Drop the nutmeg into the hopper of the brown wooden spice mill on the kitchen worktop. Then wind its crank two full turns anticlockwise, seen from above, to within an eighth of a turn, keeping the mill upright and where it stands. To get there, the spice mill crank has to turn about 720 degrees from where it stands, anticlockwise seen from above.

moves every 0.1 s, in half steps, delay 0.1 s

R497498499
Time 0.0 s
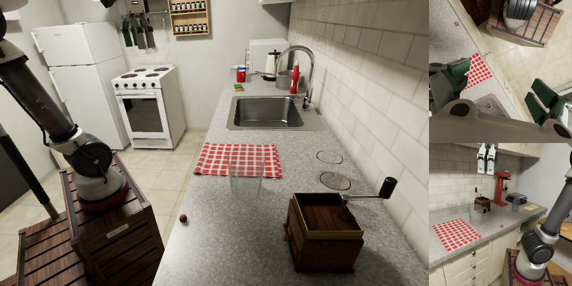C531 R440519434500600501440499580112

R501502490500504500500
R505510475500512500500
R514522452500524500500
R522534432500536500500
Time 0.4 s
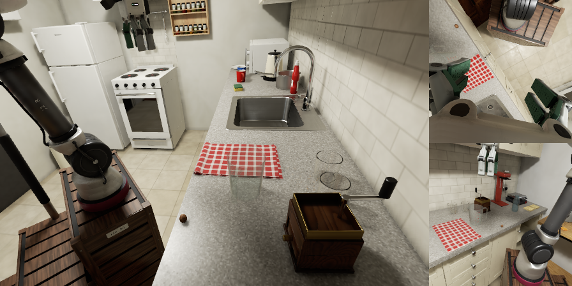C531 R441521431500600501445499583112

R528544413499546498500
R533554398499554498500
R536560392497558499500
R537564391497558499500
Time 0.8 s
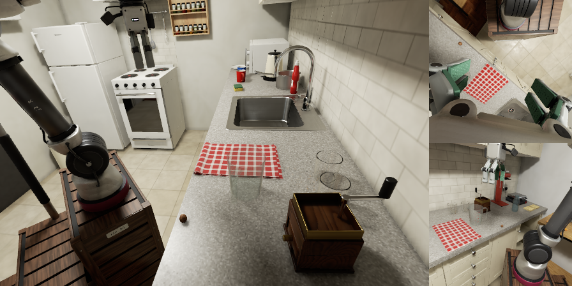C531 R447531413499600502475498597112

R537568393496558498500
R535570394496560498500
R535574397494560499500
R533578398494558499500
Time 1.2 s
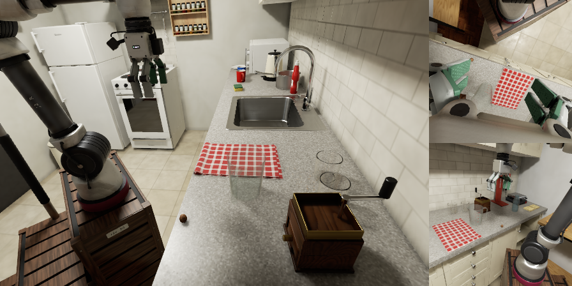C531 R455546393499600502516498599112

R533584403496558498500
R531588407496558498500
R528594413496560498500
R526600420496560501500
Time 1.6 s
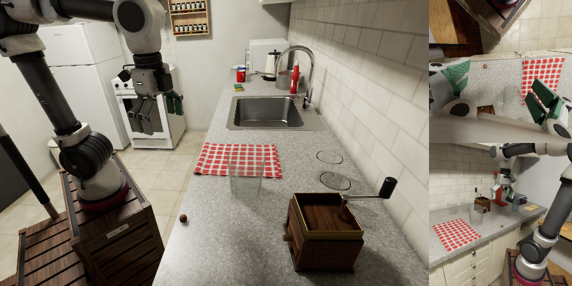C531 R463563374500600502553499585112

R522606429496558501500
R521612438496558498500
R515618451496558498500
R510620462496558498500
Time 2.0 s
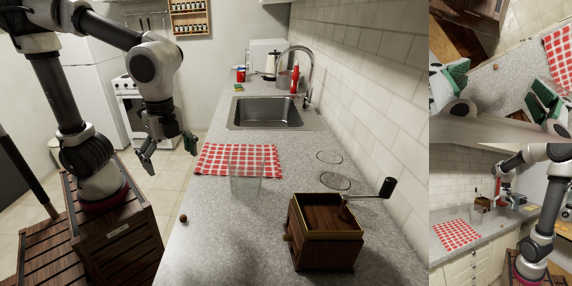C531 R468585360500600501583499556112

R507614474497550499500
R503600483497538499500
R500578493499524498500
R499554498
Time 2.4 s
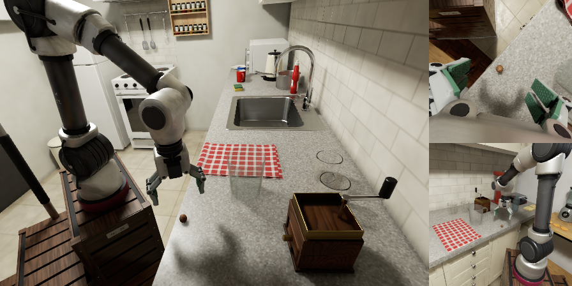C531 R470608355499600501596501527112

R498528501498502497500
R498510501
hold
hold
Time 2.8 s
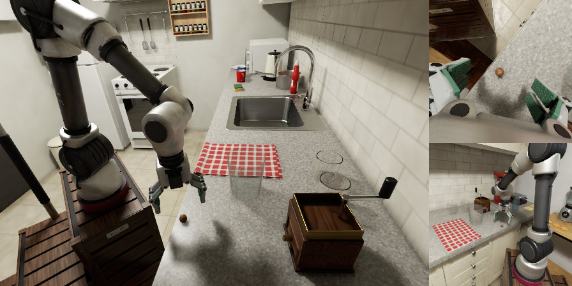C531 R470614355500600500597500525112

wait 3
R496494501
R494494502
hold
hold
R498500501500500500469
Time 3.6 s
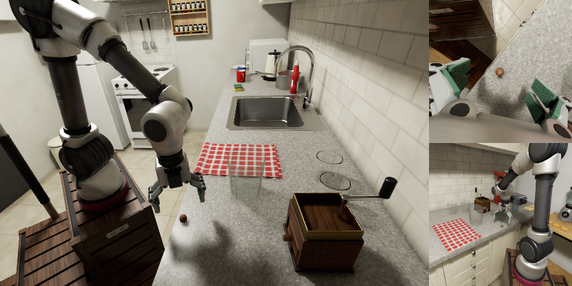C531 R469613355500600500597500525112

R497512499
R498526497500500500460
R497542495500500500460
R497548495500500500460
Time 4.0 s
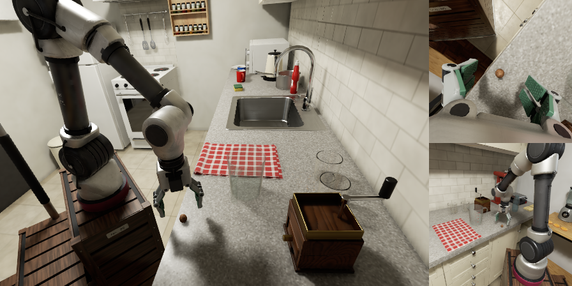C531 R470617354500600500597500525081

R498542497500500500477
R498528497499500498461
R497514499
R496504501
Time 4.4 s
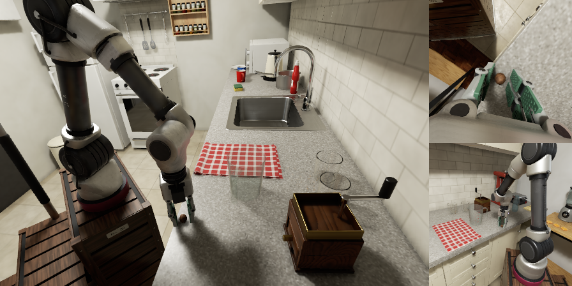C531 R470625354500600500597500525024

hold
hold
R497482499500500500496
R497462499500502500500
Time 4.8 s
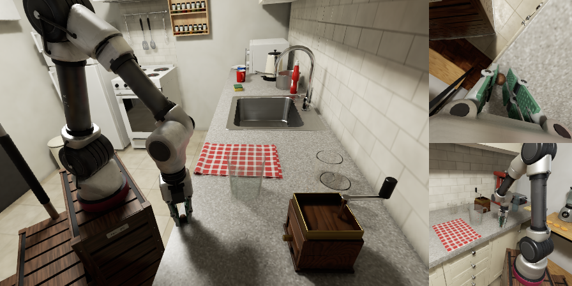C531 R469625354500600500597500525021

R502434499502514499500
R508414497502528499500
R520394494502546496500
R530384492504558495500
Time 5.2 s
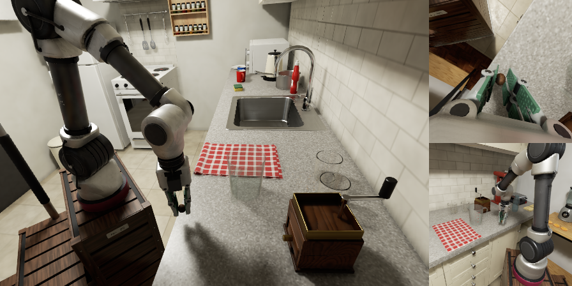C531 R471612353501600500599499513020

R546384486504566495500
R561390480504566495500
R579404474504566495500
R591416470504566495500
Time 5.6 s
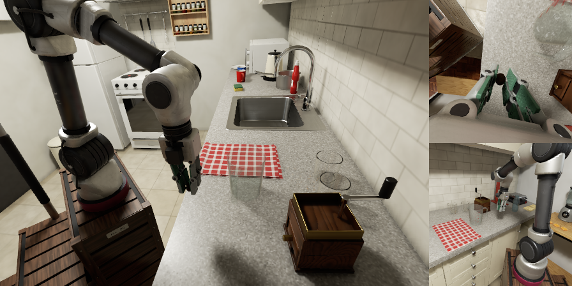C531 R481590350505600501595495469020

R604434468503566493500
R610448467503566493500
R616464465504566492500
R620476463503568491500
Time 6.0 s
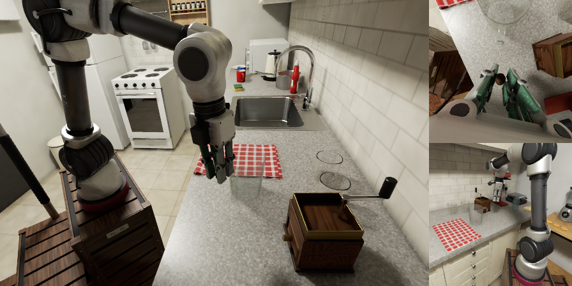C531 R502578344508600500572494430020

R621486462502568492500
R620492463502566492500
R620500463502566492500
R616504465502564492500
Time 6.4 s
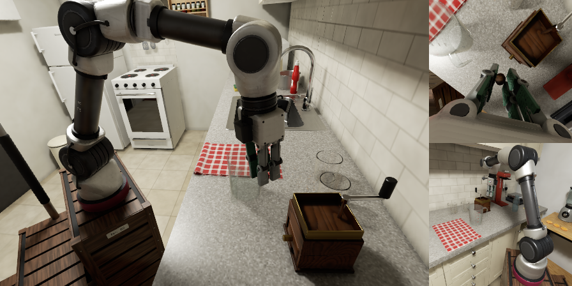C531 R527575337512599498533494406020

R604506468503556493500
R586506474503546493500
R561504480501528494500
R542502487
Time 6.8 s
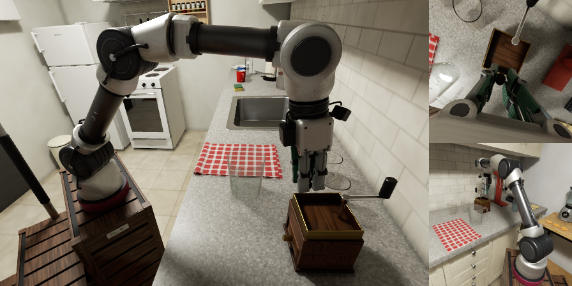C531 R547577331514599495497496400020

R520500494
hold
hold
hold
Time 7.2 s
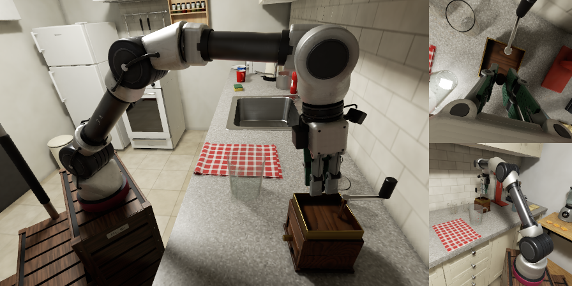C531 R551578330515599495495495400020

hold
R499510498
R502526499
R504546499499500503500
R506556498501500504500
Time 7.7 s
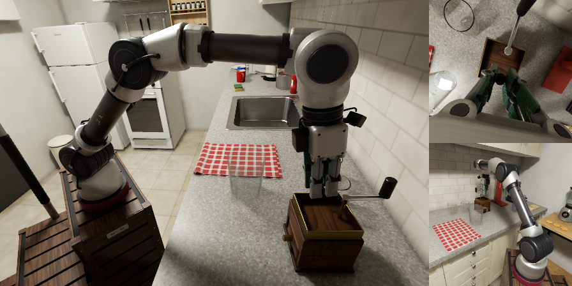C531 R551581330514599495495495400020

R506562498
R504556499
R503538501
R500524500500500500526
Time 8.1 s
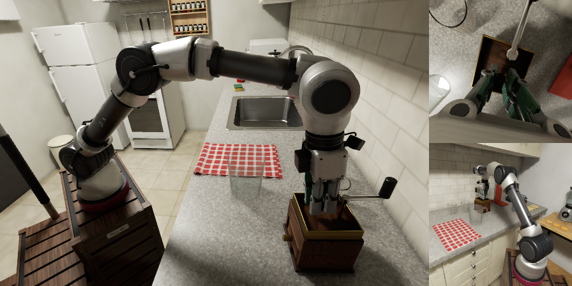C531 R553593329512599495495496400020

R499512498
hold
R498498501
hold
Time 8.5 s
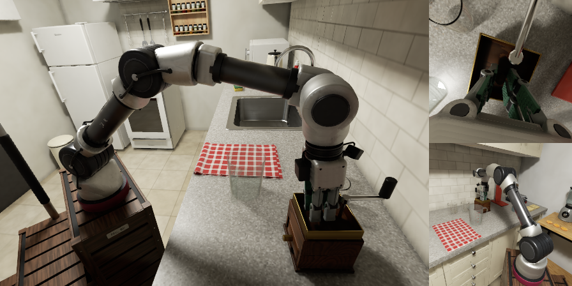C531 R554597329512599495495496400029

hold
hold
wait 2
R509482499
R523470499500500500496
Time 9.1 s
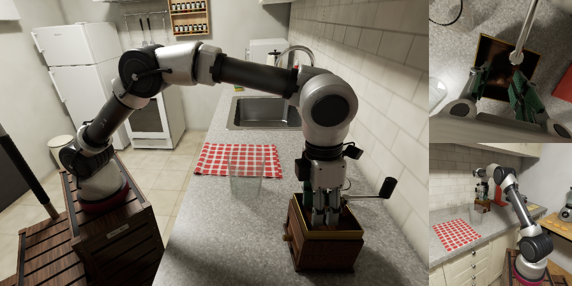C531 R554597329512599495495496400047

R539462498500498500500
R545464496500498500492
R541468496500498500500
R531476499500498500462
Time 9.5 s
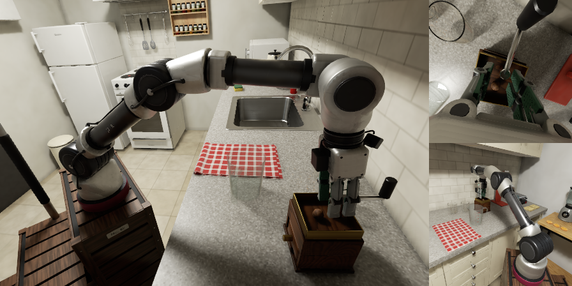C531 R562590328512599495496496400039

R516486499
hold
hold
hold
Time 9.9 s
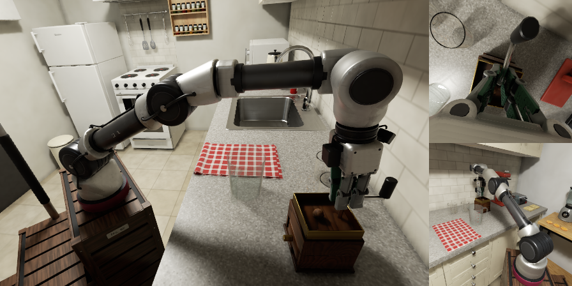C531 R566588328512599496497496400014

R498502501497482499500
R498508501493458500500
R497510502489428502500
R497510502486406504500
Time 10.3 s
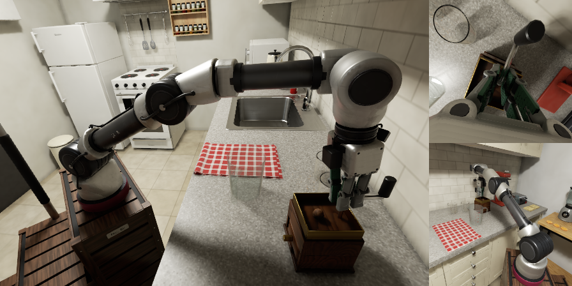C531 R566588328513599496514494401015

R497510502486394507500
R497510502486392507500
R497510502486392507500
R497512502484390506500
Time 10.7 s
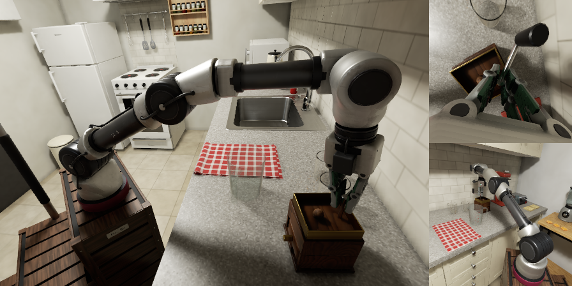C531 R566588328513599496575488434015

R497512502484390506500
R497512502484390506500
R497512502486392507500
R497512502484392506500
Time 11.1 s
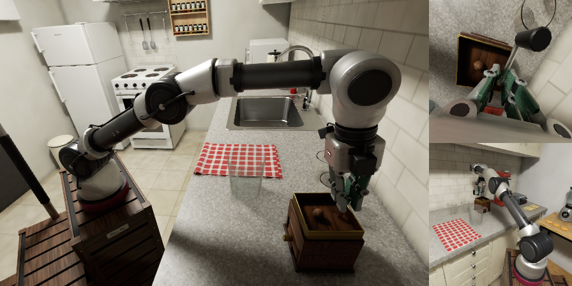C531 R566588328513599496599488503014

R497512502484390506500
R497512502486390504500
R497512502486390507500
R497510502486390507500
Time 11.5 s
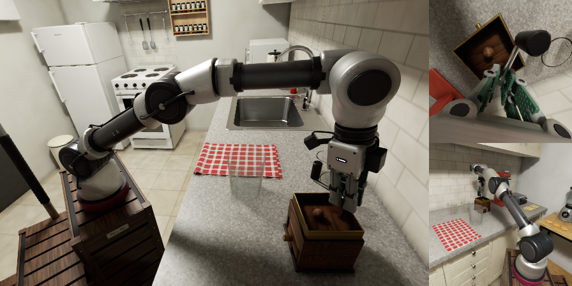C531 R566588328513599496572494569014

R497510502484390506500
R497510502486394504500
R497510502489410505500
R497510502491430504521
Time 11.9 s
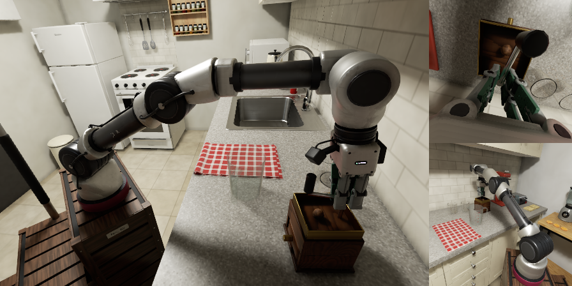C531 R566588328513599496509503600014

R497510502492460503500
hold
R497510502498494501500
hold
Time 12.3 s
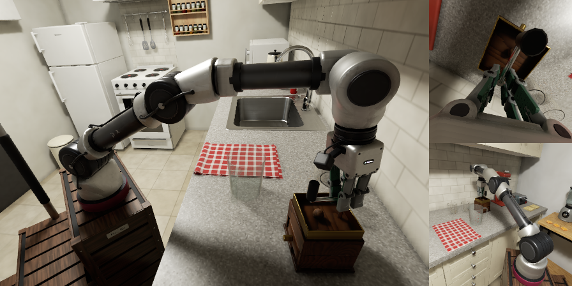C531 R566588328513599496486506599014

hold
hold
hold
R496488501499502498500
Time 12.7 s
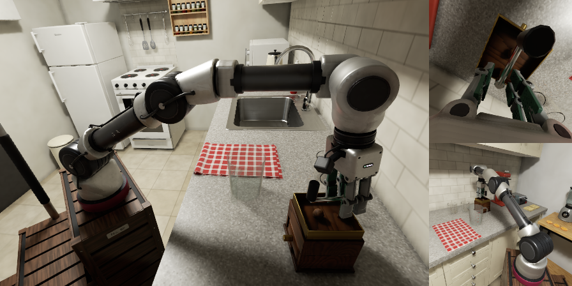C531 R566590328512599496484506599036

R497464499499518496500
R498436501502540489500
R497428502506572484500
R496440501512596482500
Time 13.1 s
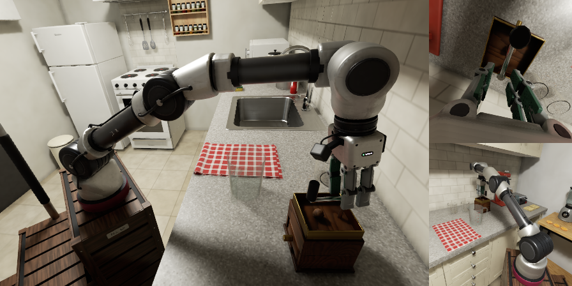C531 R566582328516599494503506600036

R497464499519614485500
R497484499523622487500
R498496501525624490500
R497496502525624490500
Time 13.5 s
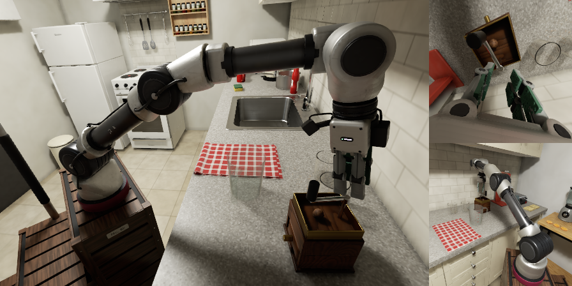C531 R566577328520598492573491567036

R496496501524624489500
R496496501524626489500
R496496501524626489500
R497496502525626490500
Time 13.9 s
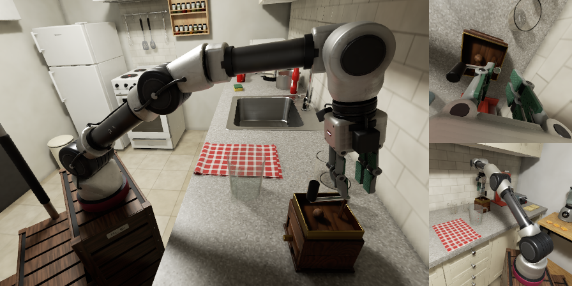C531 R566577328520598492597480485036

R496496501524624489500
R496500501524622489500
R496518501523616494500
R496536501522606500500
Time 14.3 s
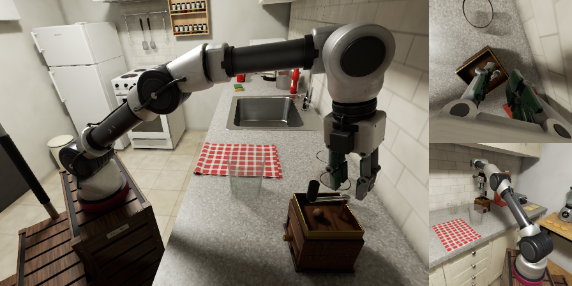C531 R566577328519598492550484415036

R498550501518578505500
R496546501511550505464
R496530501505524504500
R494512502
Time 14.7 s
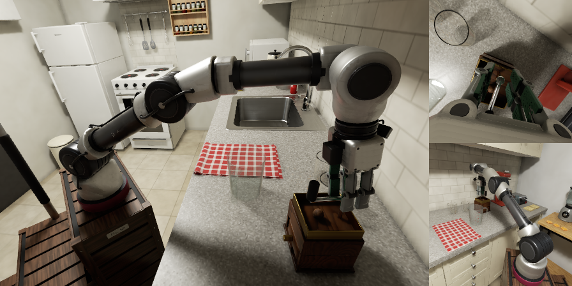C531 R566587328513599495503494400036

hold
R496496501500500500500
hold
hold
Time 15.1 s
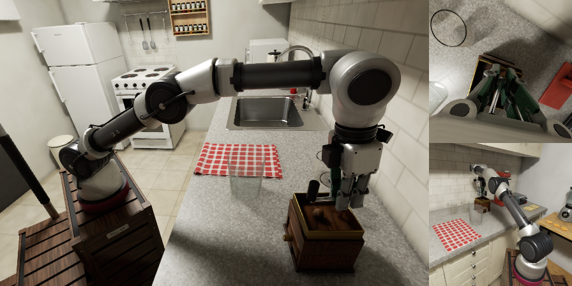C531 R566588328512599495501495400014

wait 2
R496500501497480502500
R496506501494456502500
R496506501491424504500
R497508499486398504500
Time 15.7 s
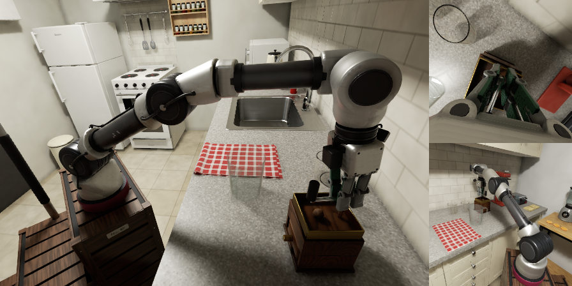C531 R566588328512599496514494401015

R497508499484382506500
R497508499483378507500
R497508499483378507500
R497508499483378507500
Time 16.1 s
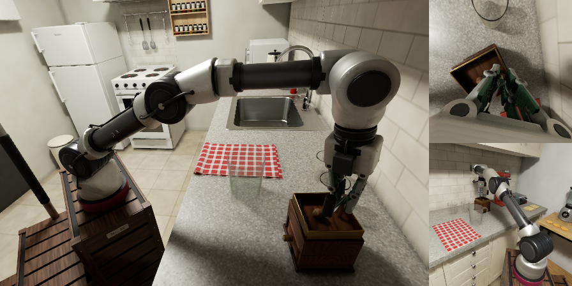C531 R566588329513599497577488437015

R497508499483376507500
R497508499483376507500
R497508499482378505500
R497508499482378505500
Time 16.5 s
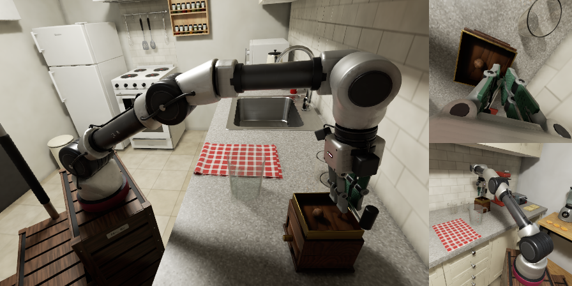C531 R566589328512599496598489515014

R497508499483378507500
R497508499483378507500
R497508499483378507500
R497508499483380504500
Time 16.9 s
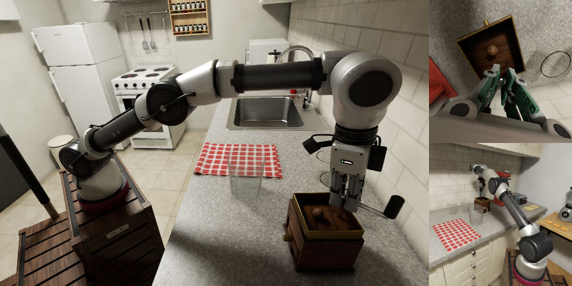C531 R566589328512599496556496583014

R497506499486400504500
R497506499489426502522
R497506499492458503500
hold
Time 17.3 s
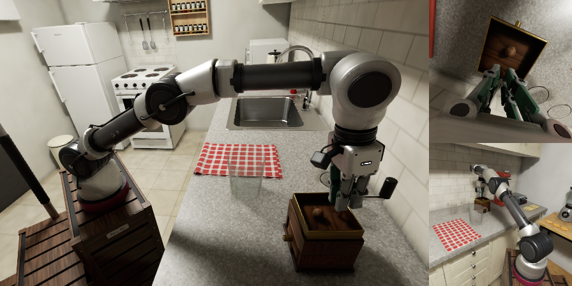C531 R566589328513599497492504600014

hold
hold
hold
R497490502499502498500
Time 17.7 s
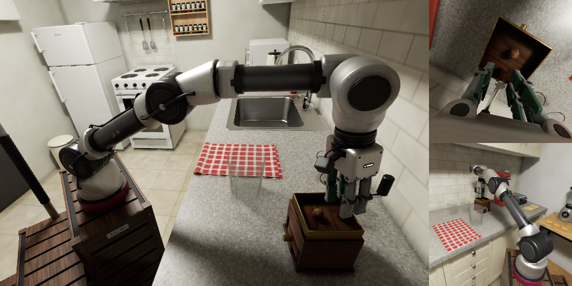C531 R566590328512599496484506599036

R498464501500518493500
R498436501502540489500
R496426501507572486500
R497442499513598484500
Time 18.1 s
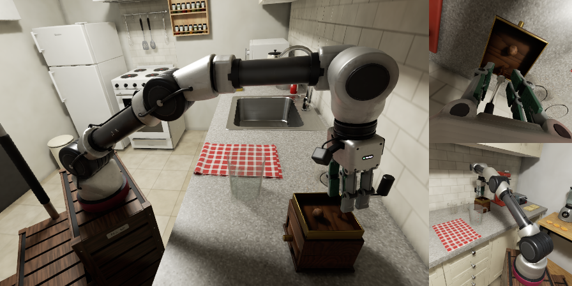C531 R566584328515599494497506600036

R497464499516614484500
R497486499521620488500
R497496502524624489500
R496496501524626489500
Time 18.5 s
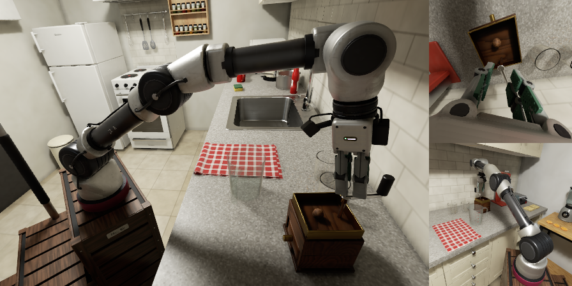C531 R566577328519598492565493575036

R497494502524626489500
R496496501524624489500
R496498501524624489500
R496496501524624489500
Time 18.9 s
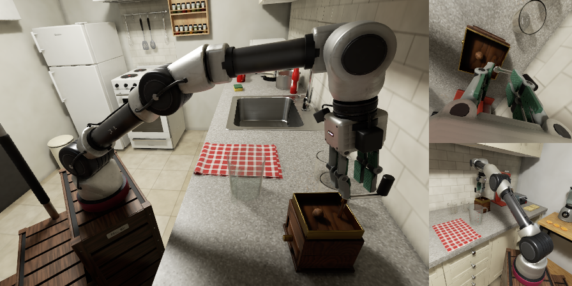C531 R566577328519598492598480497036

R497496502525626488500
R496500501524624489500
R496518501523618494500
R496538501522604500500
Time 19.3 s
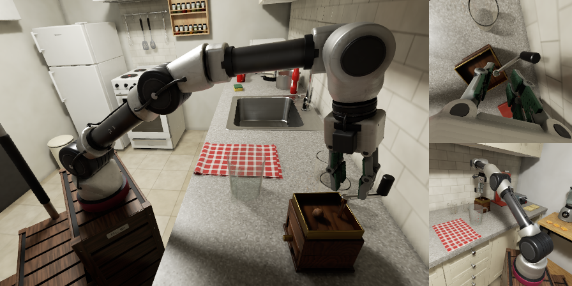C531 R566577328519598492558482421036

R497550502517578503500
R496546501511550505464
R496528501505524504500
R497512499
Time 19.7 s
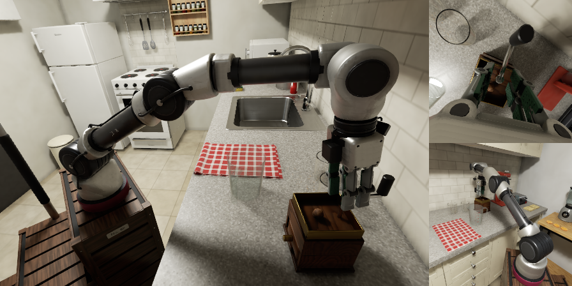C531 R566586328514599494505494400036

R496498501501500502500
hold
R496496501500500500500
hold
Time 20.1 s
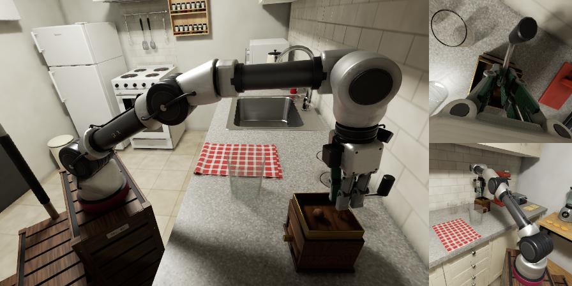C531 R566588328512599496502495400015

hold
hold
hold
R496502501497480499500
R496506501494458502500
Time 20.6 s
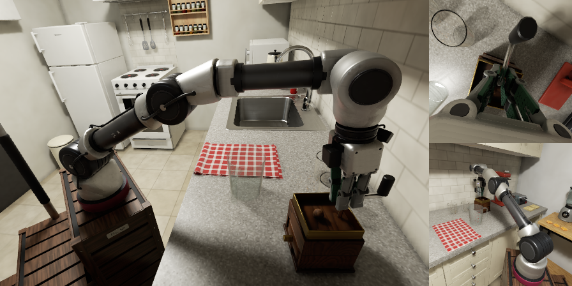C531 R566588328512599496502495400014

R496508501491424504500
R497508499486398507500
R498508501483382507500
R498508501483378507500
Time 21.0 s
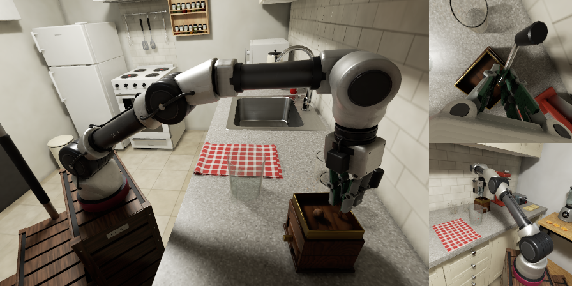C531 R566588328512599496554490416015

R496510501483376507500
R496510501483376507500
R496510501483378507500
R496510501483378507500
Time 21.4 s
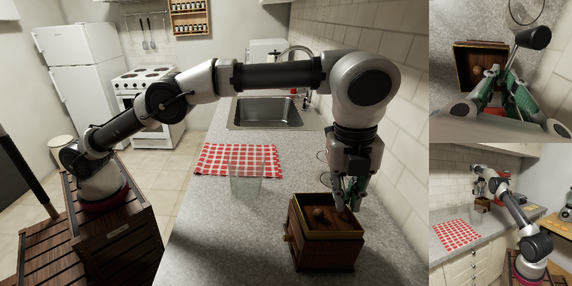C531 R566588328513599496598487484015

R496510501483378507500
R496510501484376506500
R496510501484376506500
R497510499483378507500
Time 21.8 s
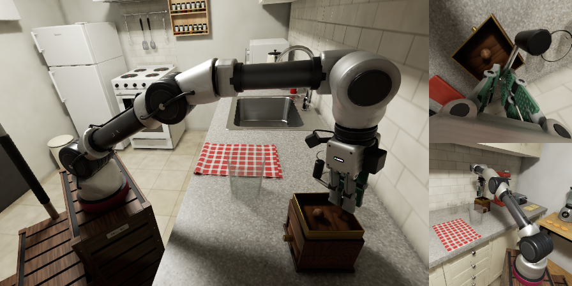C531 R566588328513599496578492562014

R497510499483378507500
R497510499483380507500
R497510499486400504500
R497508499489426505521
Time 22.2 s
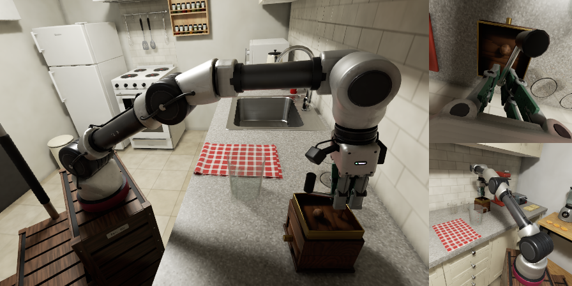C531 R566589328512599496509503600014

R496508501492458503500
hold
hold
hold
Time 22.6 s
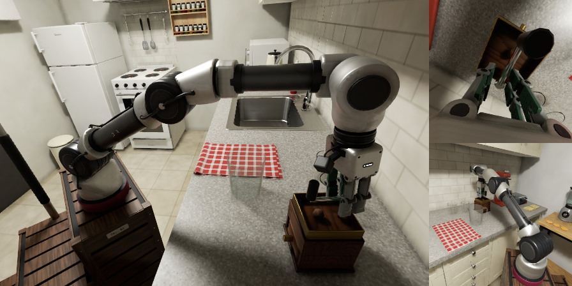C531 R566590328512599496485506599036

hold
R498490501499502498500
R498464501501518494500
R498436501502540489500
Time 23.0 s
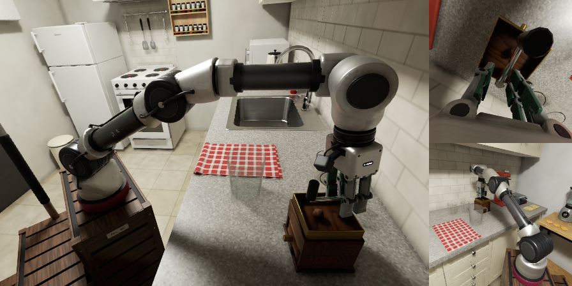C531 R566589328513599495486507599036

R496428501507572486500
R496442501513596484500
R497466499519614485500
R497484499522622485500
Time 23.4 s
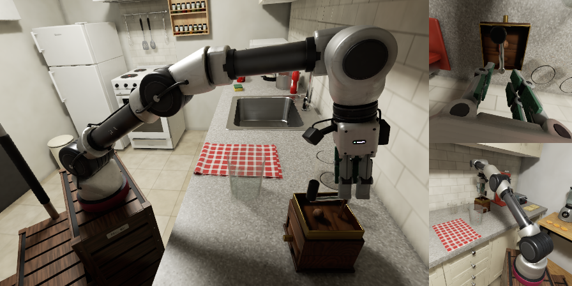C531 R566577328519598493538499592036

R498496501524624489500
R496496501524624489500
R496496501525626490500
R496494501524626489500
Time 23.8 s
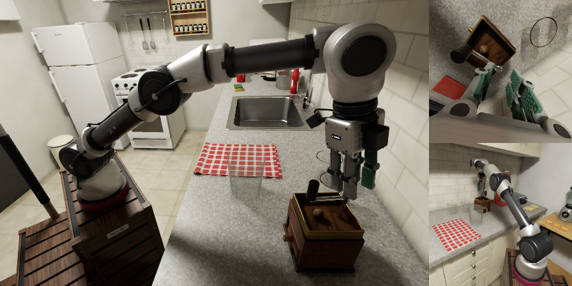C531 R566577328520598492594484530036

R497496502524624489500
R497496502524624489500
R496496501525624490500
R496500501525624490500
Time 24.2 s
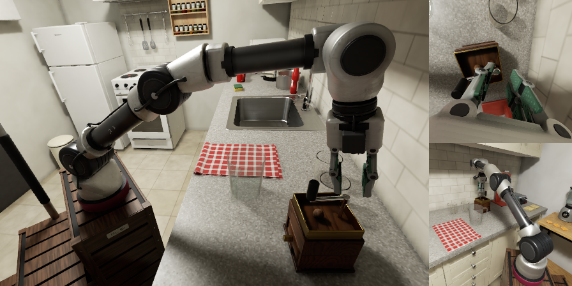C531 R566577328519598492581480445036

R496518501523618494500
R496538501521606498500
R496550501517578503500
R496546501511550505464
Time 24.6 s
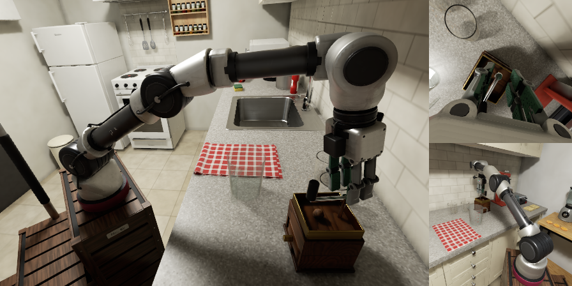C531 R566582328516599494517491402036

R497528502505524504500
R497512502502508503500
R496500501
hold
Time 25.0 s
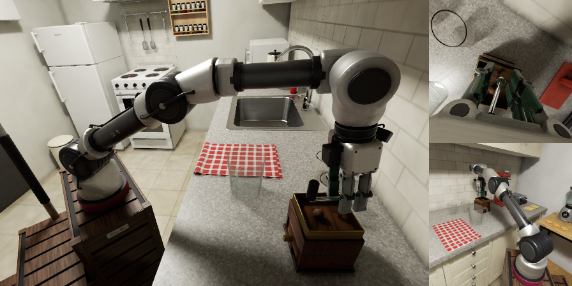C531 R566588328512599495502495400035

hold
hold
hold
hold
hold
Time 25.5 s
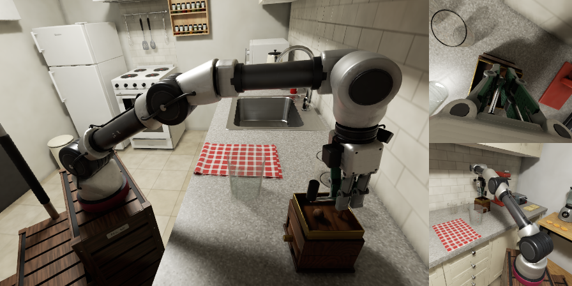C531 R566588328512599496502495400014

R496500501497480499500
R496506501494458502500
R496508501489424505500
R497508499484398506500
R497508499484382506500
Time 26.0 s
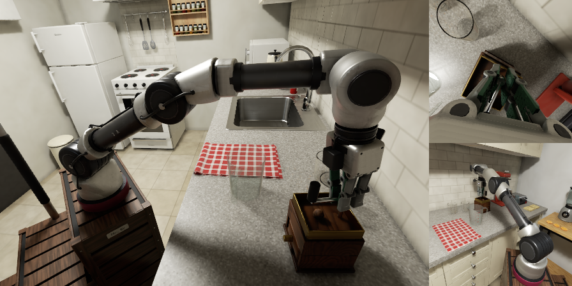C531 R566588328513599496527493404015

R497508499483378507500
R497508499483378507500
R496508501483378507500
R496508501483378507500
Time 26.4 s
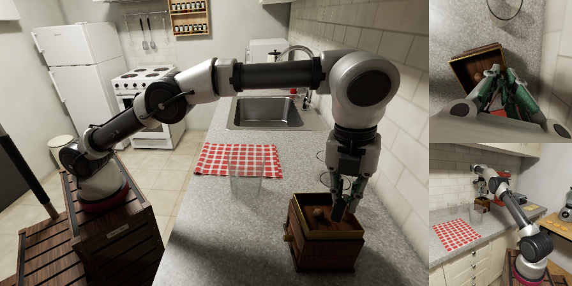C531 R566588328513599496588487454015

R496508501483378507500
R496508501483378507500
R496508501483378507500
R496508501483378507500
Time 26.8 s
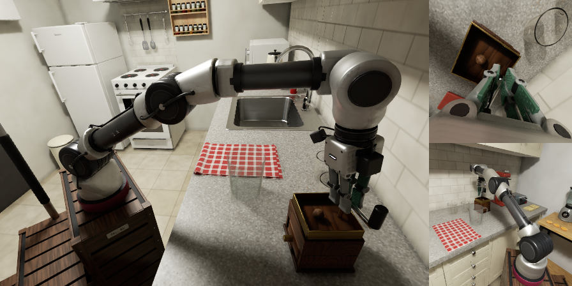C531 R566589328513599496593489534014

R496508501483378507500
R496508501483378507500
R496508501483382507500
R496508501486402504500
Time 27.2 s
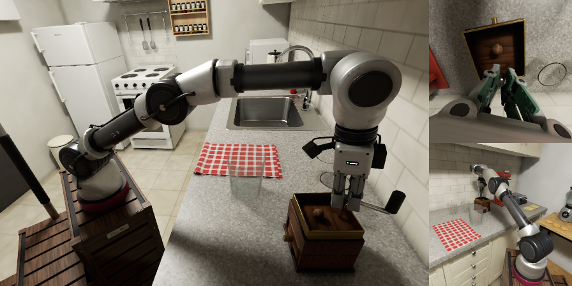C531 R566589328512599496538499592014

R496506501491428504526
R496504501492458503500
R496502501
R497500502
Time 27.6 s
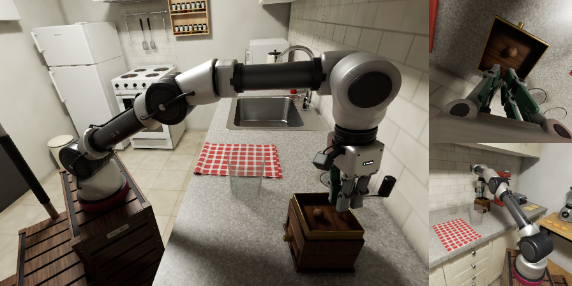C531 R566589328513599496488505599014

hold
hold
R497496499
hold
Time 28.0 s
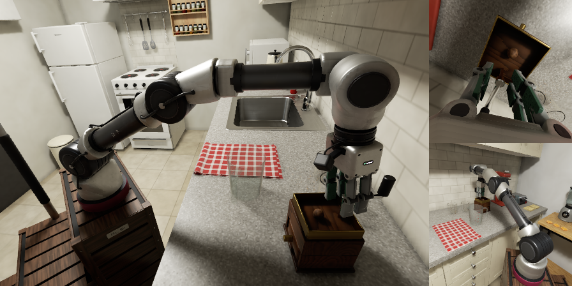C531 R566589329512599495486507599040

hold
hold
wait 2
R492476503501500497500
R484454506498500494500
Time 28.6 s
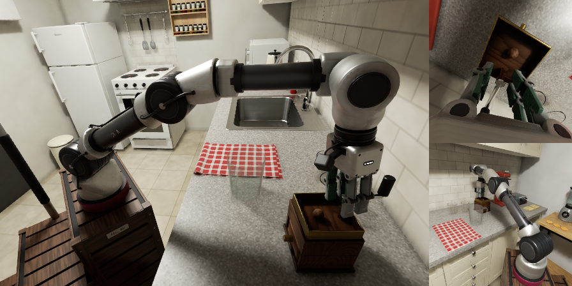C531 R566589328512599495486507599040

R472426509496500491500
R461414514495500489528
R437416525
R415434535499500496540
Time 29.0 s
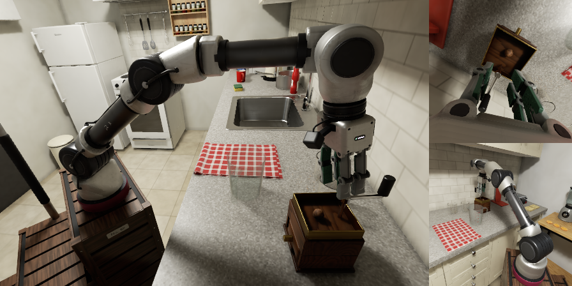C531 R560576330519598493486510599040

R401458540499500498540
R406476536500500500540
R425486529500500500540
R450492519501500502532
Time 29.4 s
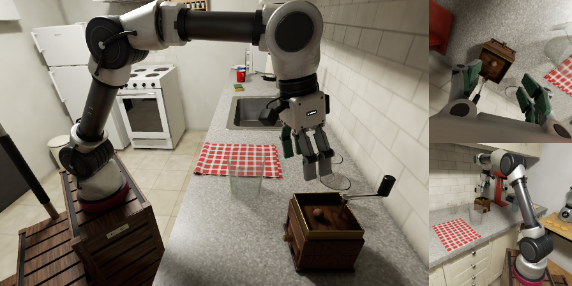C531 R542569338520598492486511598081

R472494509
hold
R496496501
hold
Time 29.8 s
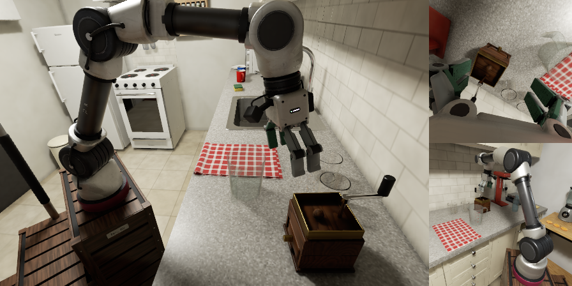C531 R538568339519598493486510599112

hold
hold
hold
hold
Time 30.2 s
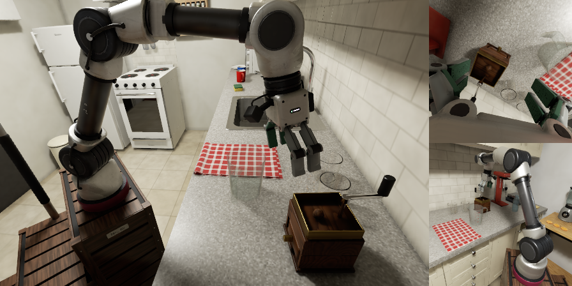C531 R538568339519598493486510599112

hold
hold
hold
hold
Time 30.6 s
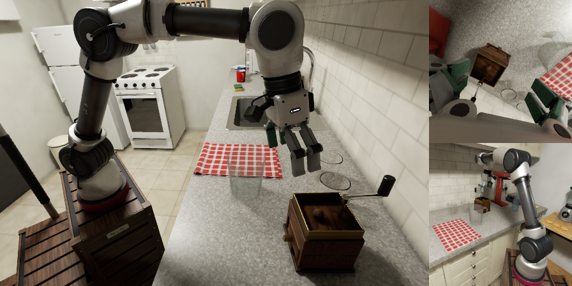C531 R538568339519598493486510599112

done
